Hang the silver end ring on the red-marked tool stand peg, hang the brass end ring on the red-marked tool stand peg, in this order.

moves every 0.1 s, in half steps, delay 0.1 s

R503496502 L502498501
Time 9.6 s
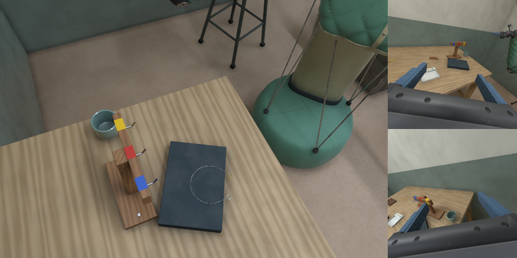C560 R460606408447522418417505555110e497697523 L628613273403521516517503599110e769667327

R510504487502502497500
R524516465504508491500
R536530442506512485500 L504498501
R547540425509514482496
R549546415510516480500
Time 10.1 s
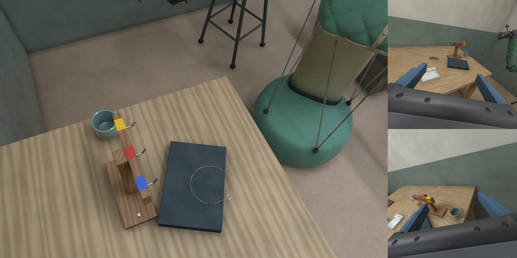C560 R465611399444530423421510561106e494694520 L628613273403521516517503599110e769667327

R550550410510518480500e467468418
R548554406510518480500e479486394
R545556407510518480496e488494386
R545560407510520480500e478464406
R544560408512520481500e468440423
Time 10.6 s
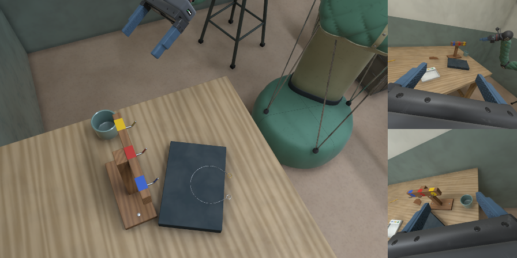C560 R477627373439548437436517575102e486687498 L628613273404521516517503598110e769667327

R536562412512522481500e474442418 L502494504
R533568412510524480500e482448414
R532572411510524480500e487446410
R527576415511526478497e491444408
R521580418512532477497e497448405 L503498502
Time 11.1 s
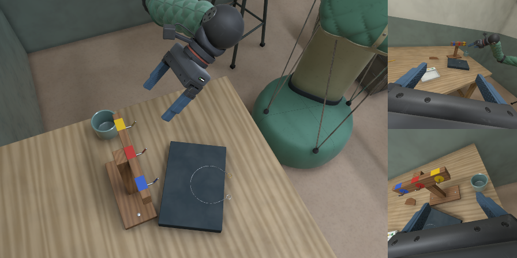C560 R486648345436566460462518591102e479668472 L628613273403521516517503598110e769666327

R518586423515536476500e503446400 L503496502
R511590436515540476500e509452404
R503592447517544478500e516460409
R494582465513534482500e513466432
R490572480507520490500e506472462
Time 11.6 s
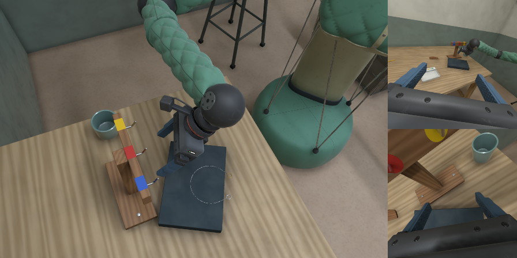C560 R487673328442581494501508600099e480655449 L628613273403521516517503598110e770666327

R490560493502508497500e499478484
R494548498500502497500e498480493 L499496504
R497528500e499488494 L499496504
R499510502
hold
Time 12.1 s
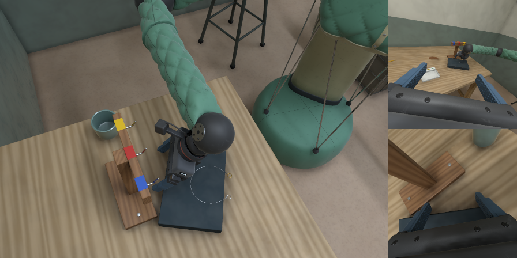C560 R486685327443582497505507600099e479649449 L628613273403521516517503599110e770666327

hold
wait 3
R499494504
hold
hold
R500498503
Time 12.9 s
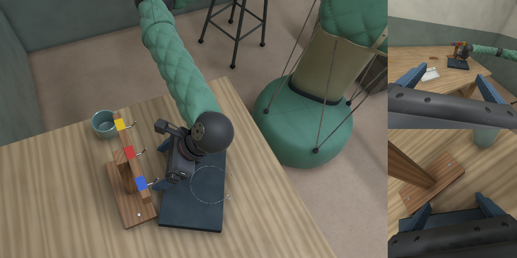C560 R486684327444583497505507600099e479649449 L628613273403521516517503598110e770666327

hold
R503498502
R512498501e505494484
R522498501500498500500e502482484
R527498500e504482478
R530498500500500500500e507492478
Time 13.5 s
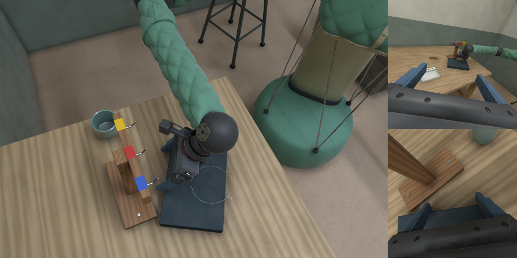C560 R489685327444582497504507600099e478647449 L628613273403521516517503598110e770666327

R531498498e508494476
R526498499e507490478
R520498500e506488479
R514498501e505490484
hold
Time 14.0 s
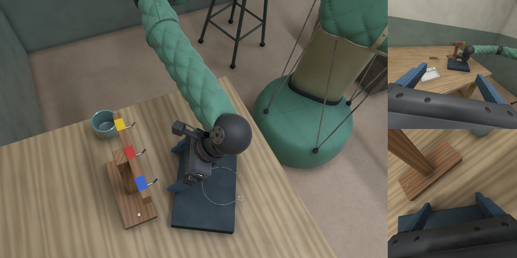C560 R495685326443582497505507600099e478643446 L628613273403521516517503598110e770666327

hold
R500498503
hold
hold
hold
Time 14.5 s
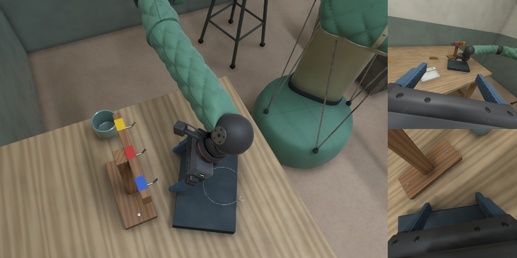C560 R496685326444582497505507600099e478642445 L628613273403521516517503599110e770666327

hold
hold
hold
hold
hold
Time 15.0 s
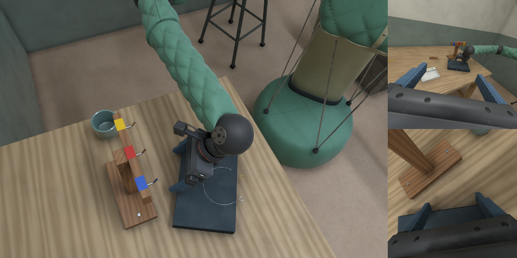C560 R496685326444582497505507600099e478642445 L628613273403521516517503598110e770666327

hold
hold
hold
hold
hold
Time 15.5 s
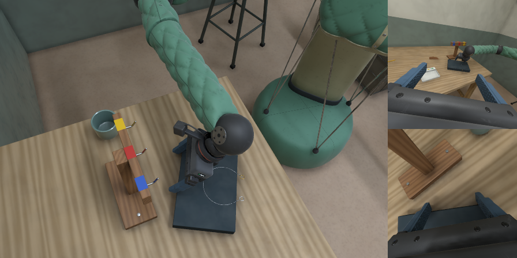C560 R496685326444583497505507600099e478642445 L628613273403521516517503598110e770666327

hold
hold
hold
hold
hold
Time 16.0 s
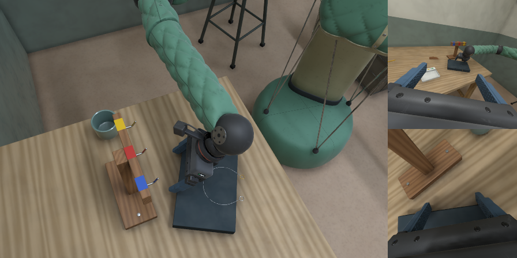C560 R496685326444583497505507600099e478642445 L628613273403521516517503598110e770666327

hold
hold
hold
hold
hold
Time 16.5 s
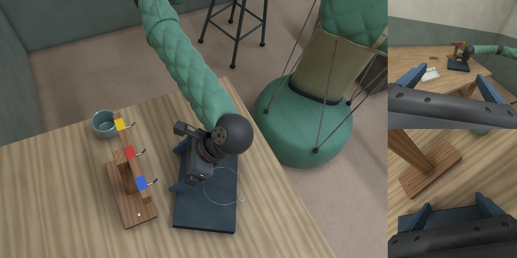C560 R496685326444583497505507600099e478642445 L628613273403521516517503598110e770666327

hold
hold
hold
hold
hold
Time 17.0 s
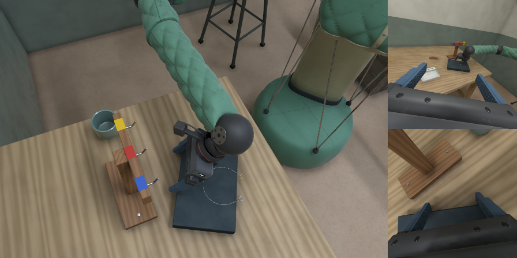C560 R496685326444583497505507600099e478642445 L628613273403521516517503598110e770666327

hold
hold
hold
hold
hold
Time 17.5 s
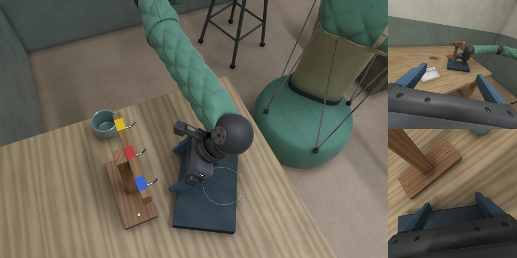C560 R496685326444583497505507600099e478642445 L628613273403521516517503598110e770666327

hold
hold
hold
hold
hold
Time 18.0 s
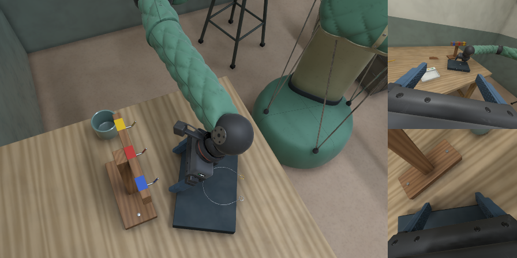C560 R496685326444583497505507600099e478642445 L628613273403521516517503598110e770666327

hold
hold
hold
hold
hold
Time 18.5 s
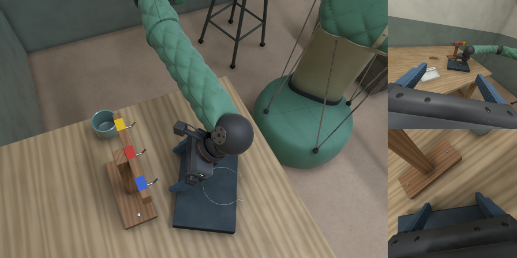C560 R496685326444583497505507600099e478642445 L628613273403521516517503598110e770666327

hold
hold
hold
hold
hold
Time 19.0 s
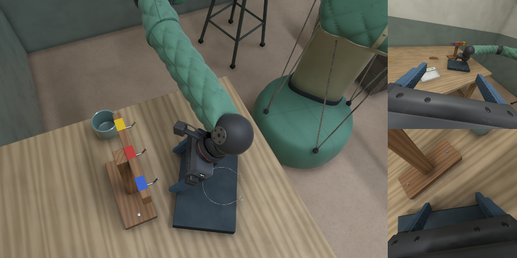C560 R496685326444583497505507600099e478642445 L628613273403521516517503598110e770666327

hold
hold
hold
hold
hold
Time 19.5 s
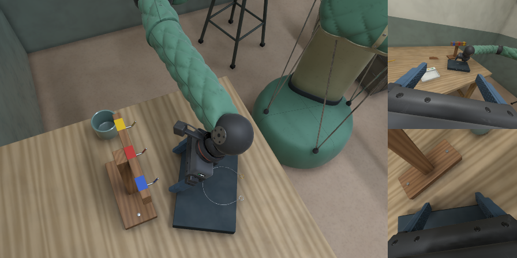C560 R496685326444583497505507600099e478642445 L628613273403521516517503598110e770666327

hold
hold
hold
hold
hold
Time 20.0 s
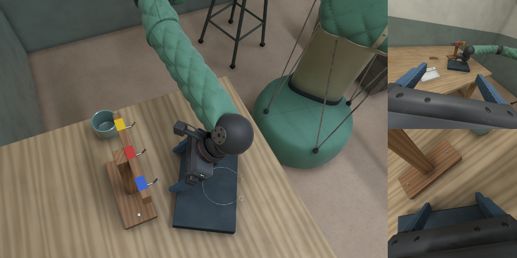C560 R496685326444583497505507600099e478642445 L628613273403521516517503598110e770666327

hold
hold
hold
hold
hold
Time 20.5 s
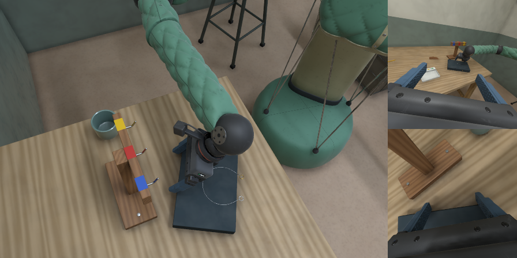C560 R496685326444583497505507600099e478642445 L628613273403521516517503598110e770666327

hold
hold
hold
hold
hold
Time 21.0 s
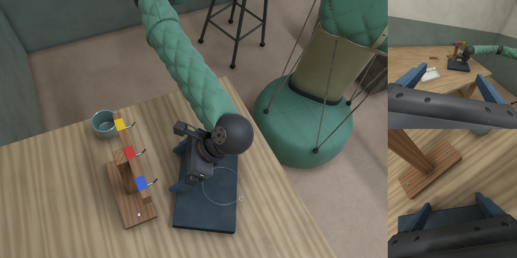C560 R496685326444583497505507600099e478642445 L628613273403521516517503598110e770666327

hold
hold
hold
hold
hold
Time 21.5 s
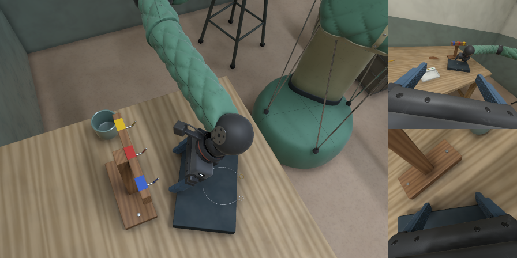C560 R496685326444583497505507600099e478642445 L628613273403521516517503598110e770666327

hold
hold
hold
hold
hold
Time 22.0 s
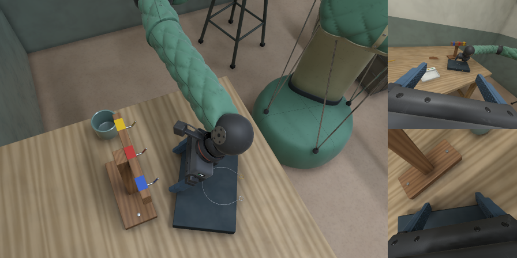C560 R496685326444583497505507600099e478642445 L628613273403521516517503598110e770666327

hold
hold
hold
hold
hold
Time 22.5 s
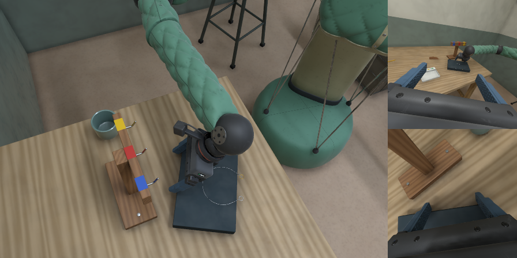C560 R496685326444583497505507600099e478642445 L628613273403521516517503598110e770666327

hold
hold
hold
hold
hold
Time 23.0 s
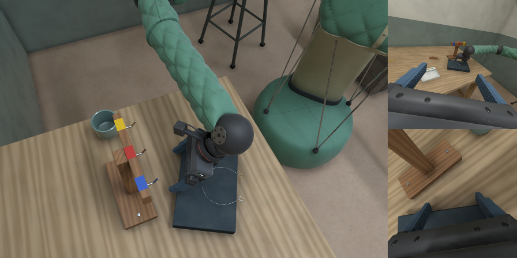C560 R496685326444583497505507600099e478642445 L628613273403521516517503598110e770666327

hold
hold
hold
hold
hold
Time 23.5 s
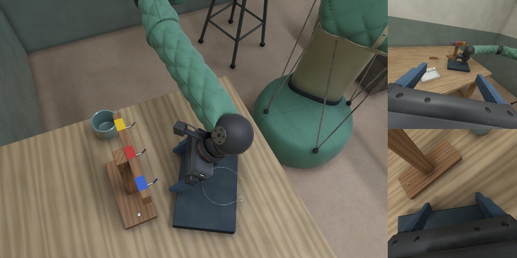C560 R496685326444583497505507600099e478642445 L628613273403521516517503598110e770666327

hold
hold
hold
hold
hold
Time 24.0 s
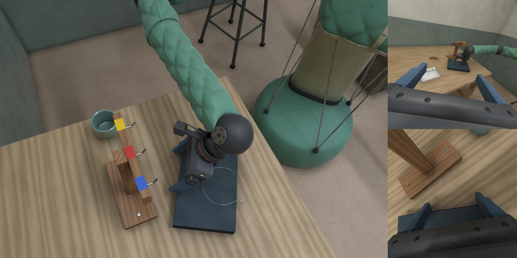C560 R496685326444583497505507600099e478642445 L628613273403521516517503598110e770666327

hold
hold
hold
hold
hold
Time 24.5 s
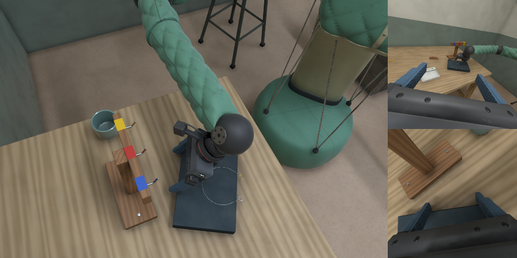C560 R496685326444583497505507600099e478642445 L628613273403521516517503598110e770666327

hold
hold
hold
hold
hold
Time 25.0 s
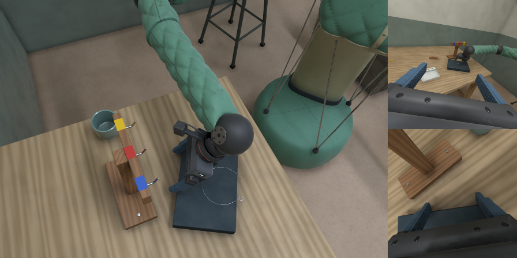C560 R496685326444583497505507600099e478642445 L628613273403521516517503598110e770666327

hold
hold
hold
hold
hold
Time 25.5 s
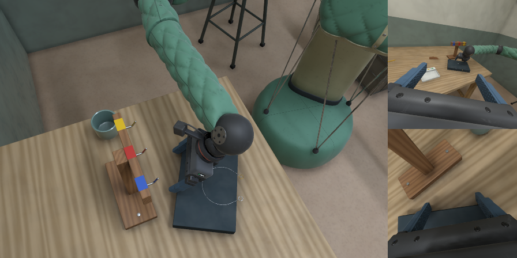C560 R496685326444583497505507600099e478642445 L628613273403521516517503598110e770666327

hold
hold
hold
hold
hold
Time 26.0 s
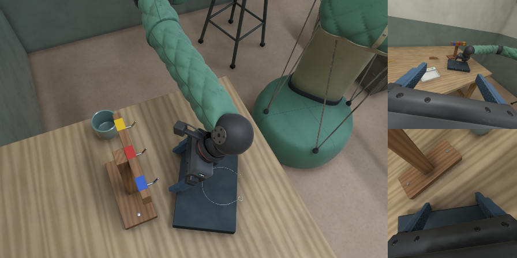C560 R496685326444583497505507600099e478642445 L628613273403521516517503598110e770666327

hold
hold
hold
hold
hold
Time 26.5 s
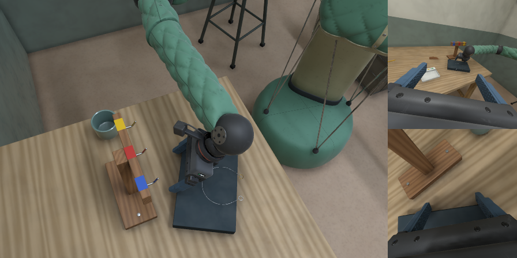C560 R496685326444583497505507600099e478642445 L628613273403521516517503598110e770666327

hold
hold
hold
hold
hold
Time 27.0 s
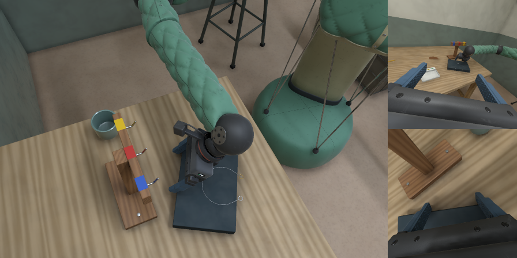C560 R496685326444583497505507600099e478642445 L628613273403521516517503598110e770666327

hold
hold
R510476497500500500496
R523454492500500500465e508476469
R549446485500498500500e512452454
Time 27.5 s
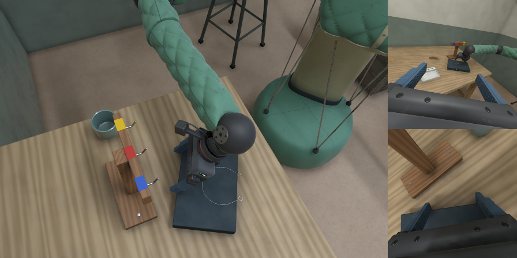C560 R498680325444582497504507600087e479639443 L628613273403521516517503598110e770666327

R572448477500498497460e519434439
R595454467499498494467e527424428
R606464462501498496472e538416416
R608478463500496497500e545424417 Le488502496
R601490466e547450421 L500498503e488504496
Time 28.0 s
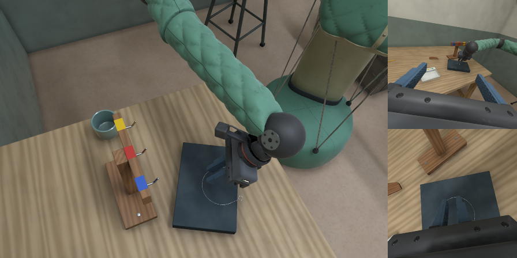C560 R524670315445584495502507600018e486618425 L628613273403521516517503598110e770666327

R584504471499498494500e545488431
R571516476e538512443 Le488506496
R546528485500498497500
R524532491500498497500
R507512498 L498490503
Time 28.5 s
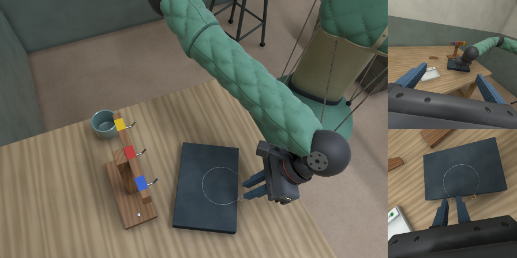C560 R540676309448585494501507600018e493618414 L628613273403521516517503598110e770667327

R502504504
R500498503 L499496504
hold
hold
hold
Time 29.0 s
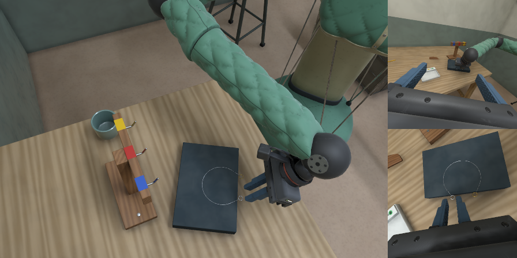C560 R540677309448585494501508600018e493618413 L628613273403521516517503599110e770667327

hold
R498498503 L499496504
hold
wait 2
R494506501504494501500
R488514499507488500500
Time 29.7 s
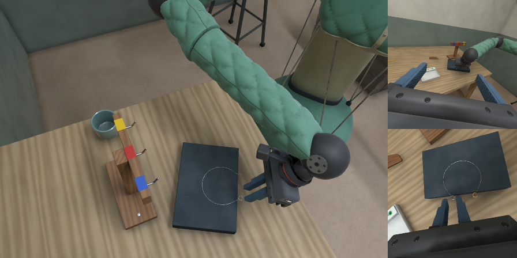C560 R540677309448585494501508600018e493618414 L628613273403521516517503598110e770667327

R486516499507486500500
R487516500509486502500
R489514502507490500500
R490514500 L499496502
R492510501
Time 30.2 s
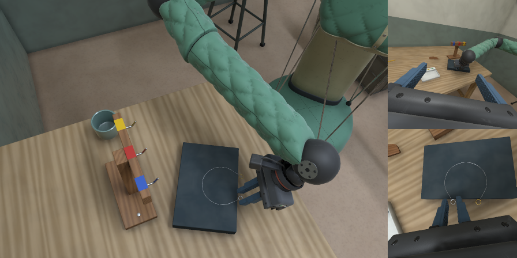C560 R537682308448585494489500599018e493619414 L628613273403521516517503598110e770667327

R493508502
hold
R496502502500500500491
hold
hold
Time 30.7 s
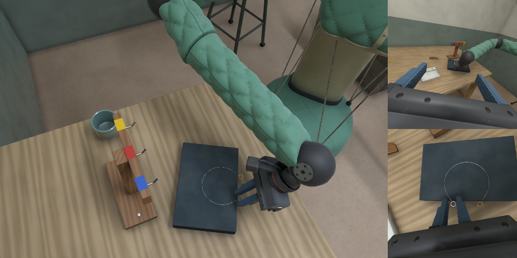C560 R536683308449586494489500599018e493620414 L628613273403521516517503598110e770667327

hold
hold
R498500503500500500497
R498500503500500500506
hold
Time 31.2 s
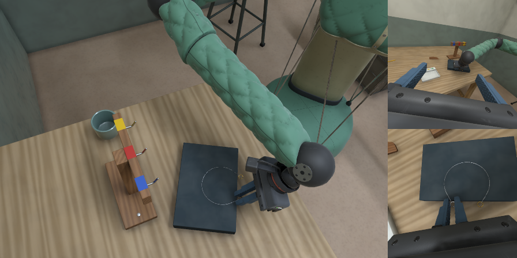C560 R536684308448586495489499599011e493620414 L628613273403521516517503598110e769667327

hold
hold
hold
hold
hold
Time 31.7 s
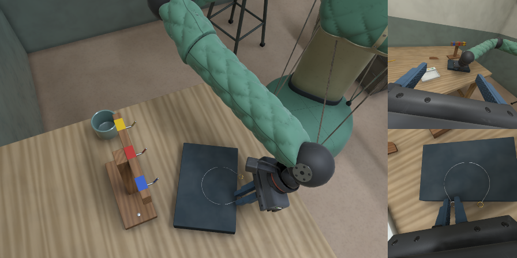C560 R535684308448586495489499599011e493620414 L628613273403521516517503598110e770667327

hold
hold
R499476502506488499500
R498454503512476501500
R495442504520464503500
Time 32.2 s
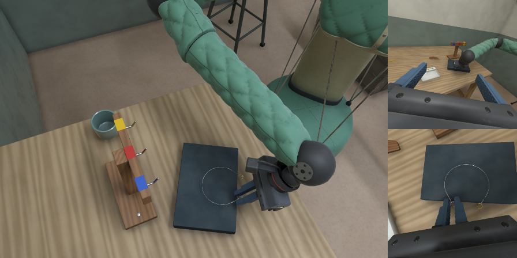C560 R535681307449586494482496598011e492619415 L628613273403521516517503598110e770667327

R494440505528452503500e503454500
R491440506532446504500
R487440508534442505500
R484444511532442504500
R483446512532440504500
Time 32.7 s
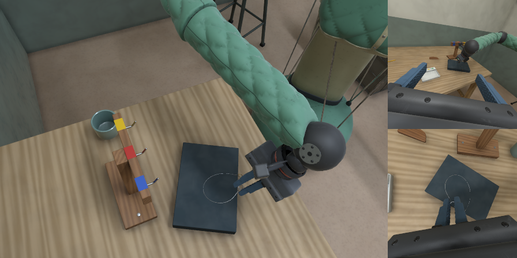C560 R533665309449586493440470574011e491606417 L628613273403521516517503598110e769667326

R480450513534440505500
R476452515535440506500
R476456515534442505500e497470510
R474460515534442505500e496472512
R472462517534440505500e495472516
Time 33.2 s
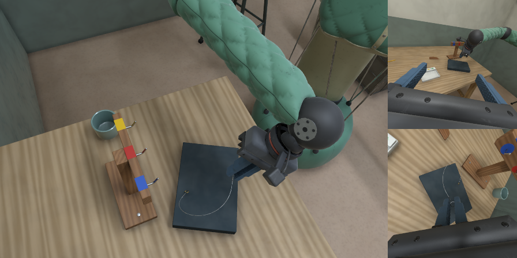C560 R527652312449586492414450512011e489594425 L628613273403520516517503598110e770666327

R470466520534440505500
R468466519534440505500
R467470518534440505500
R466474519534442505500
R466476519532442507500
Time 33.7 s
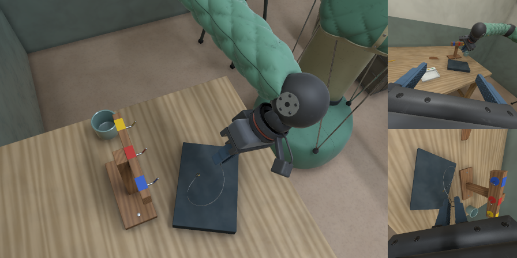C560 R519645316450586491425452454011e486588432 L628613273403521516517503598110e770666327

R466476519532440507500
R464480518532440507500e494484521
R462482517532440507500
R462486517532442507500
R461488515534442508500
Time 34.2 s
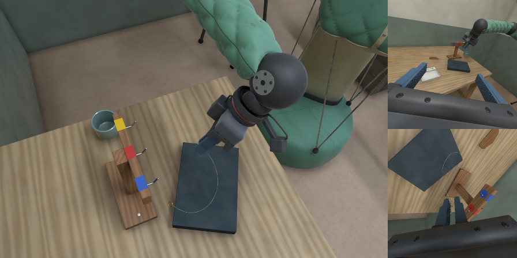C560 R508639321450586489473473408011e483583442 L628613273403521516517503598110e770667327

R461492515534440508500
R462494514532440507500
R462494511532440507500
R461496508534440508500
R464498508531442508500e499496504
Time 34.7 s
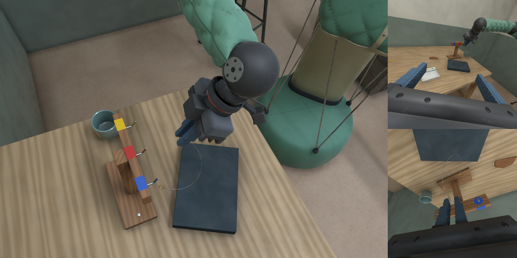C560 R498638324451586489525502403011e481582448 L628613273403521516517503598110e770667327

R466502505530444507500e500496503
R468502503530446507500
R473502500525452506500
R476502499521460506500
R474508495512476504500
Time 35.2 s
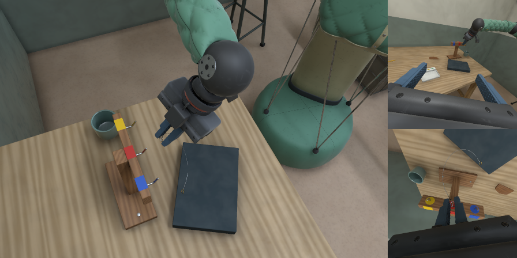C560 R489640324451586488568529433011e479581452 L628613273403521516517503598110e770667327

R472512491
R481508496
R493500500500500500500
hold
hold
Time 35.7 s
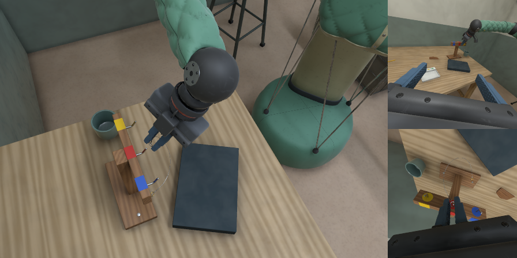C560 R485642323451586487571531436011e479582452 L628613273403521516517503598110e770667327

hold
R500498503
R502498501
R503498502
hold
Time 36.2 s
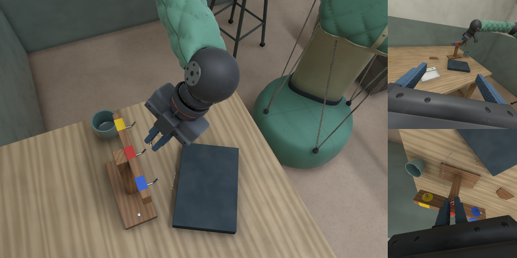C560 R486642322451586487571531436011e479582452 L628613273403521516517503598110e770667327

hold
hold
hold
hold
hold
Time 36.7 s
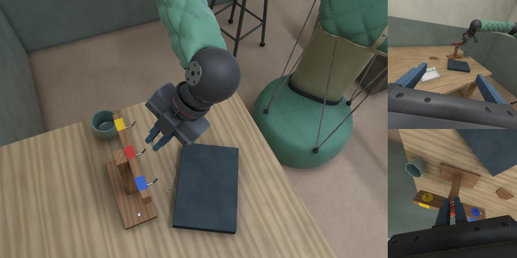C560 R486642323451586487571531436011e479582452 L628613273403521516517503598110e770667327

hold
hold
hold
hold
hold
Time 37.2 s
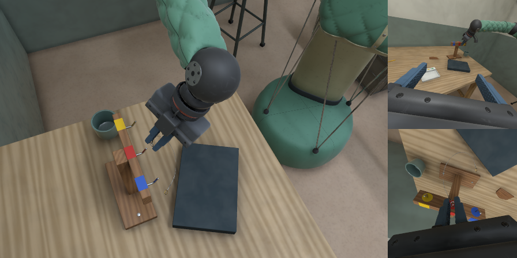C560 R486642323451586487571531436011e479582452 L628613273403521516517503598110e770667327

hold
hold
hold
hold
hold
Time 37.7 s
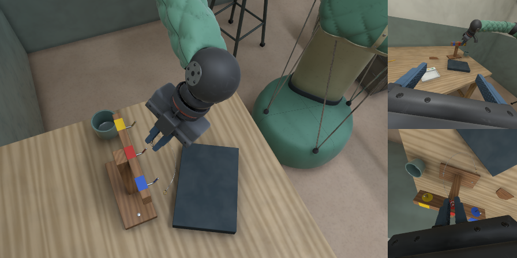C560 R486642323451586487571531436011e479582452 L628613273403521516517503598110e770667327

hold
R494500498
R488504496
R486506495
R488506493
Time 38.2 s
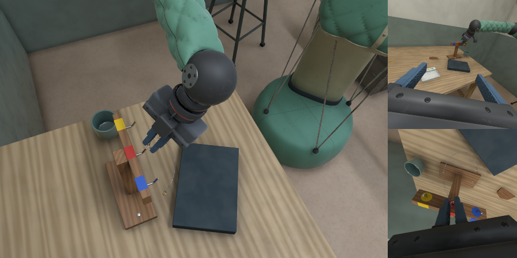C560 R484643321451586488571531436011e479583451 L628613273403521516517503598110e770667327

R491506496498500503500
R491508498496498509500
R493508500491496516500
R491508498486496522500
R490506500484498525500
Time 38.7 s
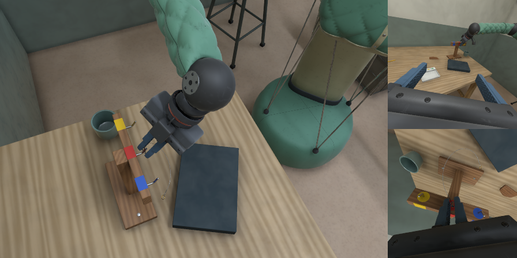C560 R481646320444581483569534436011e479584451 L628613273403521516517503598110e770667327

R493504500484498525500e502504491
R496502499486496519500
R497502500490496513500
hold
R499498502499500502500
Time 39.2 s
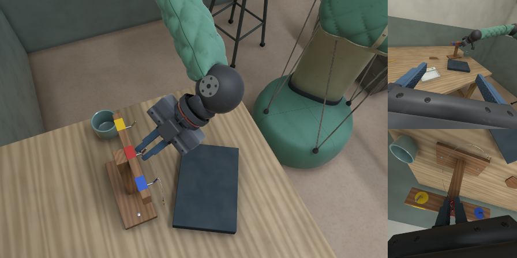C560 R480647319431567472564538434011e478584453 L628613273403521516517503598110e770667327

hold
hold
hold
hold
R500496503500500500510
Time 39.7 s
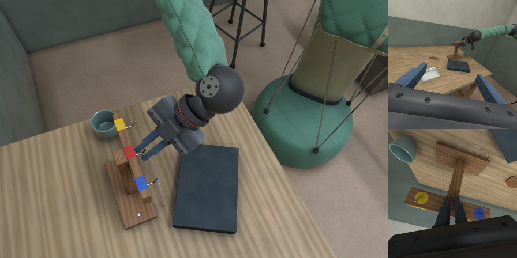C560 R479647319431567472564538433011e478585453 L628613273403521516517503598110e770667327

R500496503500500500507
hold
hold
R500498503
R511494508
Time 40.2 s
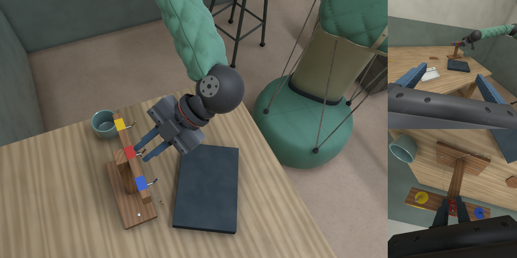C560 R479647319431567472564538433018e478584453 L628613273403521516517503598110e770667327

R524488515
R531488518498504496500
R534490515494510491500
R536494512491514486500
R537498508487516480500
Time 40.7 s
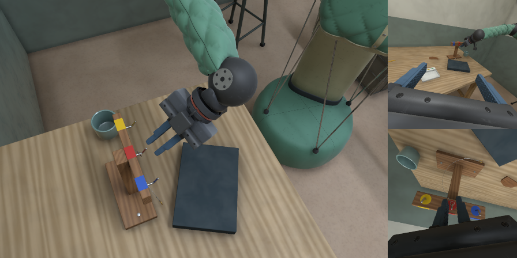C560 R487645323433569473562533429018e478584454 L628613273403521516517503598110e770667327

R535502504488518479500
R532504501490518483500
R528504499492514487500
R524504498494512488500
R513504500496508492500e506506479
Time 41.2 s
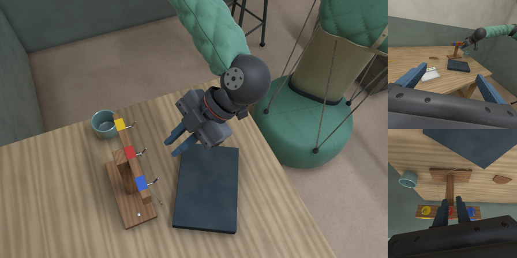C560 R496647322441577476555516418018e478586452 L628613273403521516517503598110e770667327

Re505500486
R500496503
hold
hold
hold
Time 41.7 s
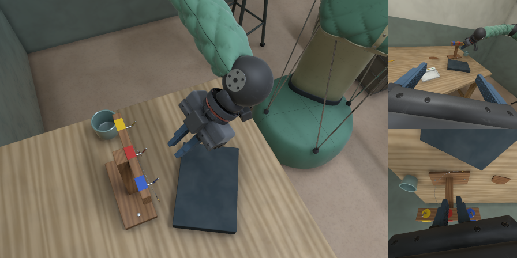C560 R497647322442578476553514416018e479585451 L628613273403521516517503598110e770667327

hold
R498498503
hold
hold
R499496502
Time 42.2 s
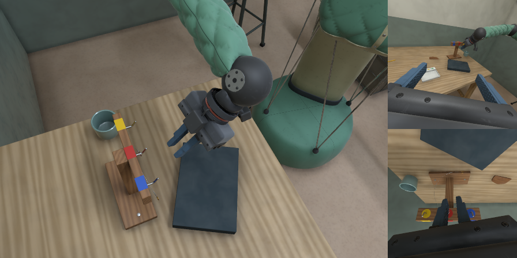C560 R497647322442578476553514416018e479586451 L628613273403521516517503598110e770667327

hold
hold
hold
hold
R498520493510502500500
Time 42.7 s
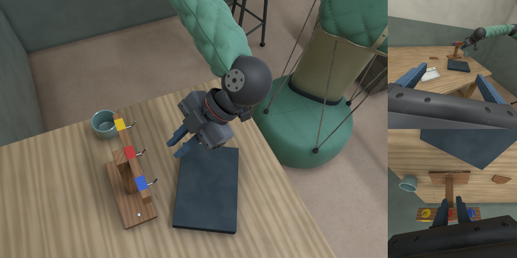C560 R496647322442578476553514416018e479586451 L628613273403521516517503598110e770667327

R494544481520504503500
R494564468526504505500
R493572462530504503500
R492578464533504502500
R492574467533504502500
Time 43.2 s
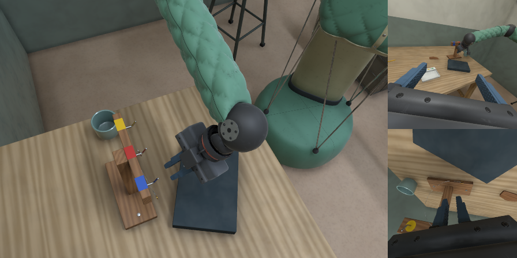C560 R494665313440580499549536421018e486590431 L628613273403521516517503598110e769667327

R493564472530504503500
R490554480527504500500
R487542488517504500500
R488530496507502500500
R492514501 L498496506
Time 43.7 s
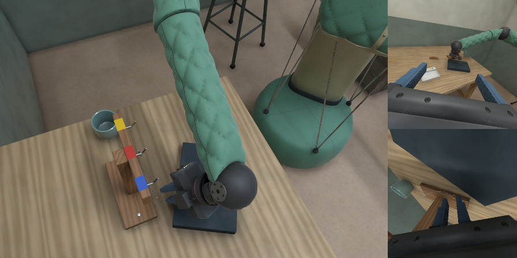C560 R491680308440578518546553429018e494597416 L628613273403521516517503598110e770667327

hold
R499496502
hold
R498500503 L499496502
R491508506
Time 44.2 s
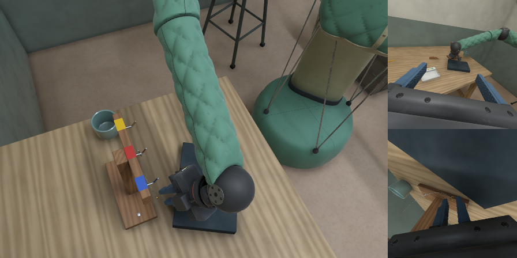C560 R491681308440578518547553429018e494598416 L628613273403521516517503599110e770667327

R485516506
R484518508
R486514509
R490510507
R492508504
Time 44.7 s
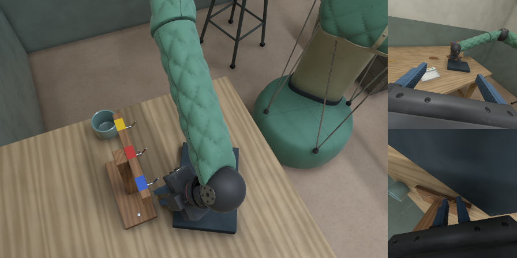C560 R488685309440578518547553429018e493600417 L628613273403521516517503598110e770667327

R495504504
hold
R500498503500500500491
hold
hold
hold
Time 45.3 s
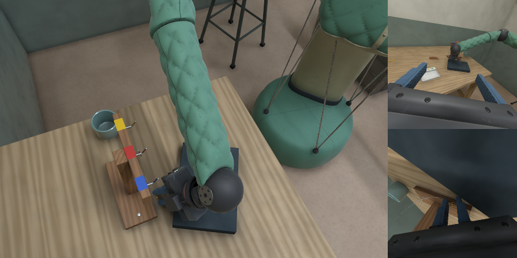C560 R487686309440578518547553429011e492601417 L628613273403521516517503598110e770667327

R498496503
hold
hold
R500498503
hold
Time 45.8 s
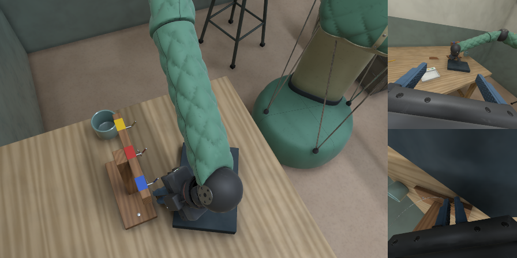C560 R487686309440578518547553429011e492601417 L628613273403521516517503598110e770667327

R500496503498500499500
R505490504489504494500
R510482507478508489500
R513472512470510483500
R516464515466514479500e471502546
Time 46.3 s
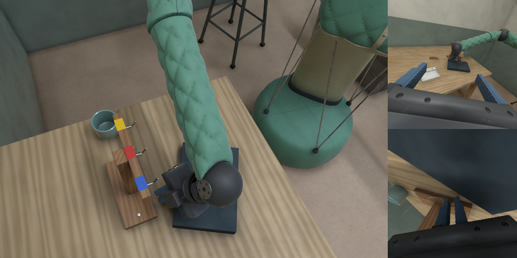C560 R488684310443581513546545423011e490600421 L628613273403521516517503598110e770667327

R515458516462516474500e467500558
R515454516462518471500e466508562
R511450518464520468500
R510448520465520466500
R507448520467520468500
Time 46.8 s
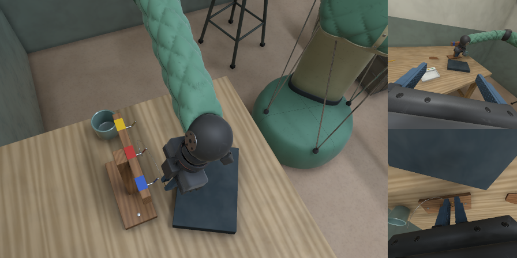C560 R492673313465593490538505408011e480600440 L628613273403521516517503599110e770667327

R503446520468520466500
R501446518470520463500 L500498503
R500446517475520461500
R497446518476520459500
R495448516476518459500e486518552
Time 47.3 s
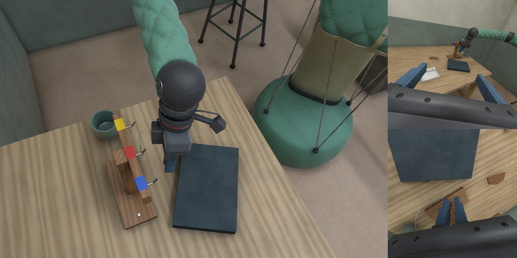C560 R493659318492594467515468406011e472604461 L628613273403521516517503598110e770667327

R492450514479516462500
R490450510484514465500
R483450510491508478500
R476446505496502492500
R474458501
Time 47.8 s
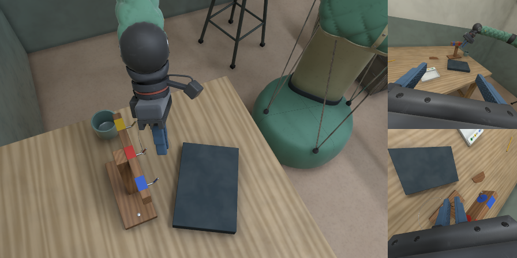C560 R490644322515586450489452413011e469607475 L628613273403521516517503598110e770667327

R477470498
R487484498
hold
hold
hold
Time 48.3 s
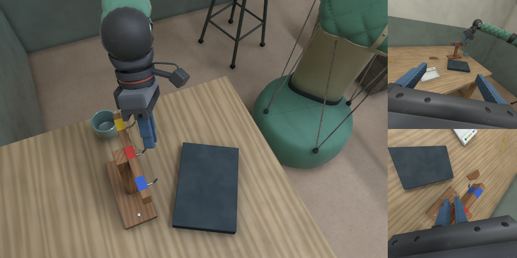C560 R485639321515586450489452413011e470606475 L628613273403521516517503598110e770667327

hold
hold
R504496501
hold
R504496501
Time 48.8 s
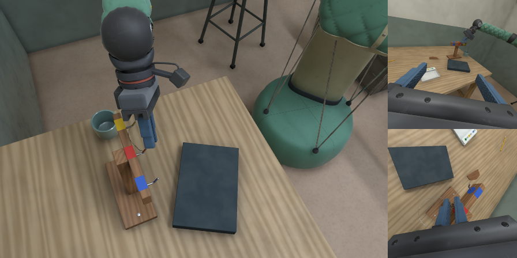C560 R486639321515586450489452413011e470606474 L628613273403521516517503598110e770667327

hold
R502496501
hold
R500502500
R498510496
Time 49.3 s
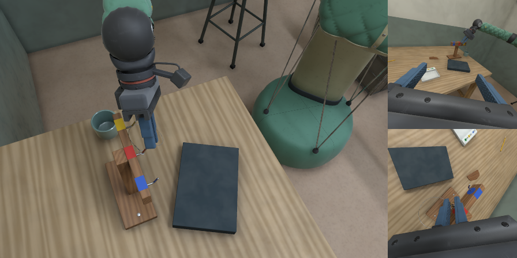C560 R486639321515586450489451413011e470606474 L628613273403521516517503598110e770667327

R495514496
R492512497
R492510497
R494508498
R494508498
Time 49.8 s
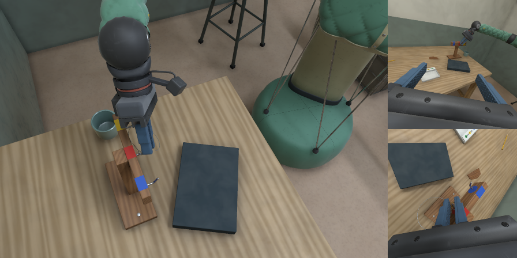C560 R483644319515586450489451413011e470608473 L628613273403521516517503598110e770667327

R494506498
R494506498e503498482
R496504499e503496482
Re502504487
R502498501
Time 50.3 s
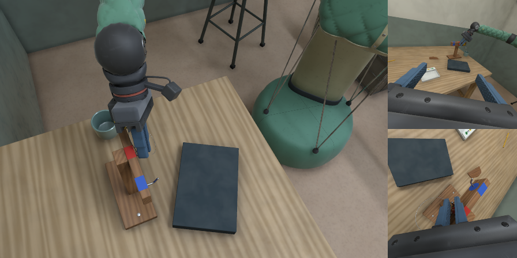C560 R482646319515586450489451413011e470607473 L628613273403521516517503598110e770667327

hold
hold
R502496501500500500507
hold
hold
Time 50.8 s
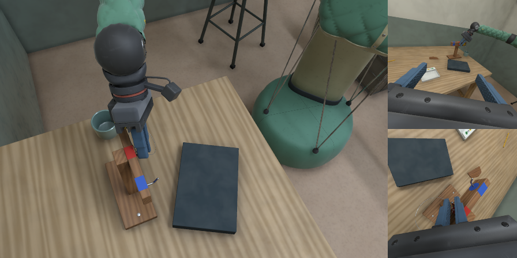C560 R482646318515586450489452413012e470607473 L628613273403521516517503598110e770667327

hold
R503496502
R515488506
R528476509500500500512
R542460514
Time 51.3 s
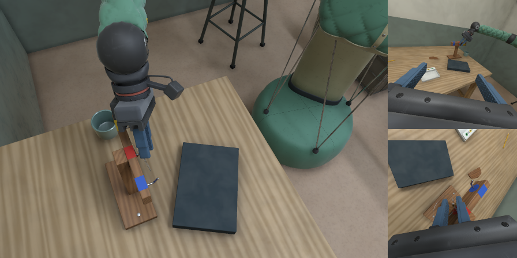C560 R485644319515586450489452413030e470607473 L628613273403521516517503598110e770667327

R550450520500500500515
R552442524
R546440525500500500510
R538442523
R528450519e503482492
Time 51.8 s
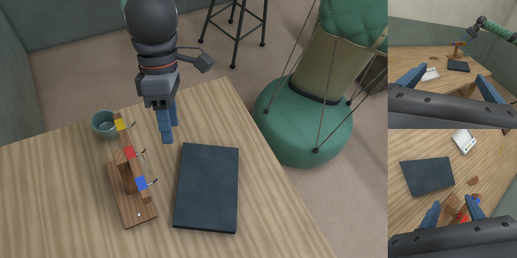C560 R497629325515585450489451413055e470602476 L628613273403521516517503598110e770667327

R517470510e503486490
R506486505
hold
hold
hold
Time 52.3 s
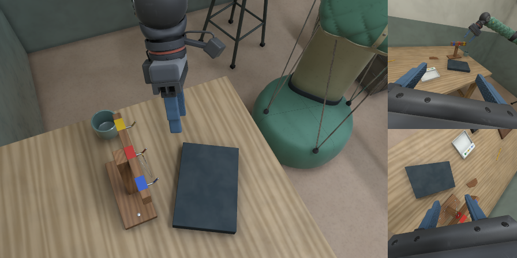C560 R499626326515586450489452413055e470600477 L628613273403521516517503598110e770667327

hold
hold
R502496504
hold
hold
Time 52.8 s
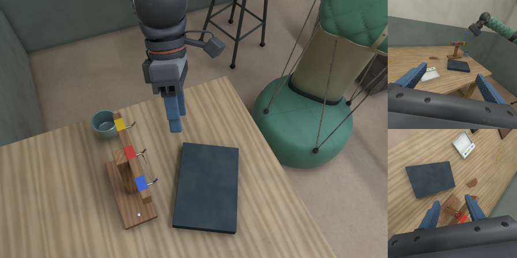C560 R499626326515586450489452413055e470600477 L628613273403521516517503598110e770667327

hold
hold
hold
hold
hold
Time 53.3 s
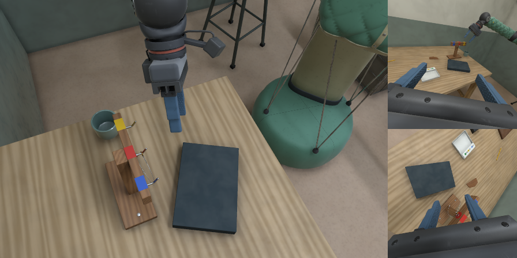C560 R499626326515586450489452413055e470600477 L628613273403521516517503598110e770667327

hold
hold
hold
hold
hold
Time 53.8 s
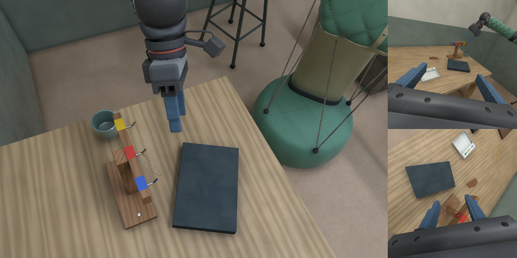C560 R499626326515586450489452413055e470600477 L628613273403521516517503598110e770667327

hold
hold
hold
hold
hold
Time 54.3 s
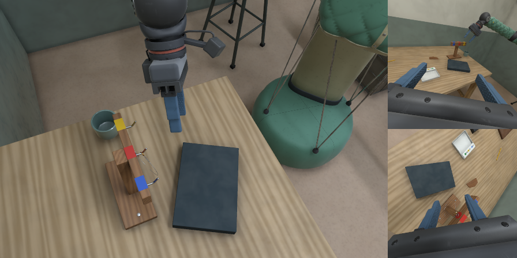C560 R499626326515586450489452413055e470600477 L628613273403521516517503598110e770667327

hold
hold
hold
hold
hold
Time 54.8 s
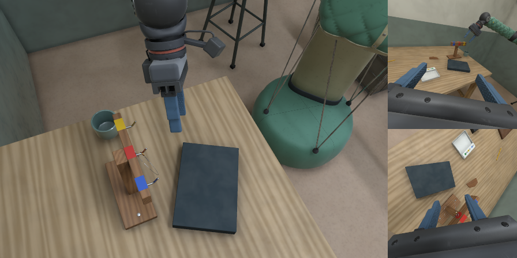C560 R499626326515586450489452413055e470600477 L628613273403521516517503598110e770667327

hold
hold
hold
hold
hold
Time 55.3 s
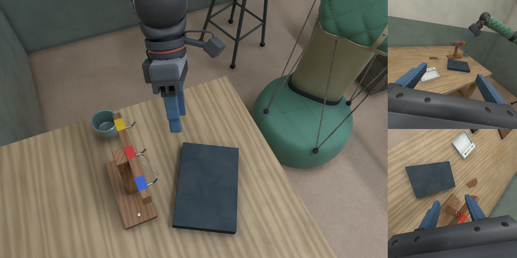C560 R499626326515586450489452413055e470600477 L628613273403521516517503598110e770667327

hold
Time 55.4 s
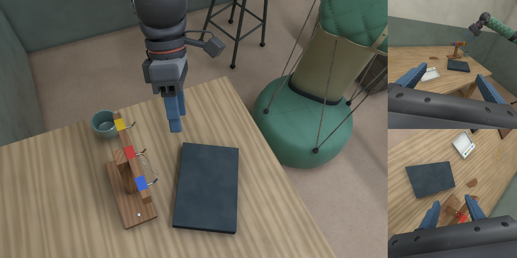C560 R499626326515586450489452413055e470600477 L628613273403521516517503598110e770667327

hold
hold
hold
hold
hold
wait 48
done
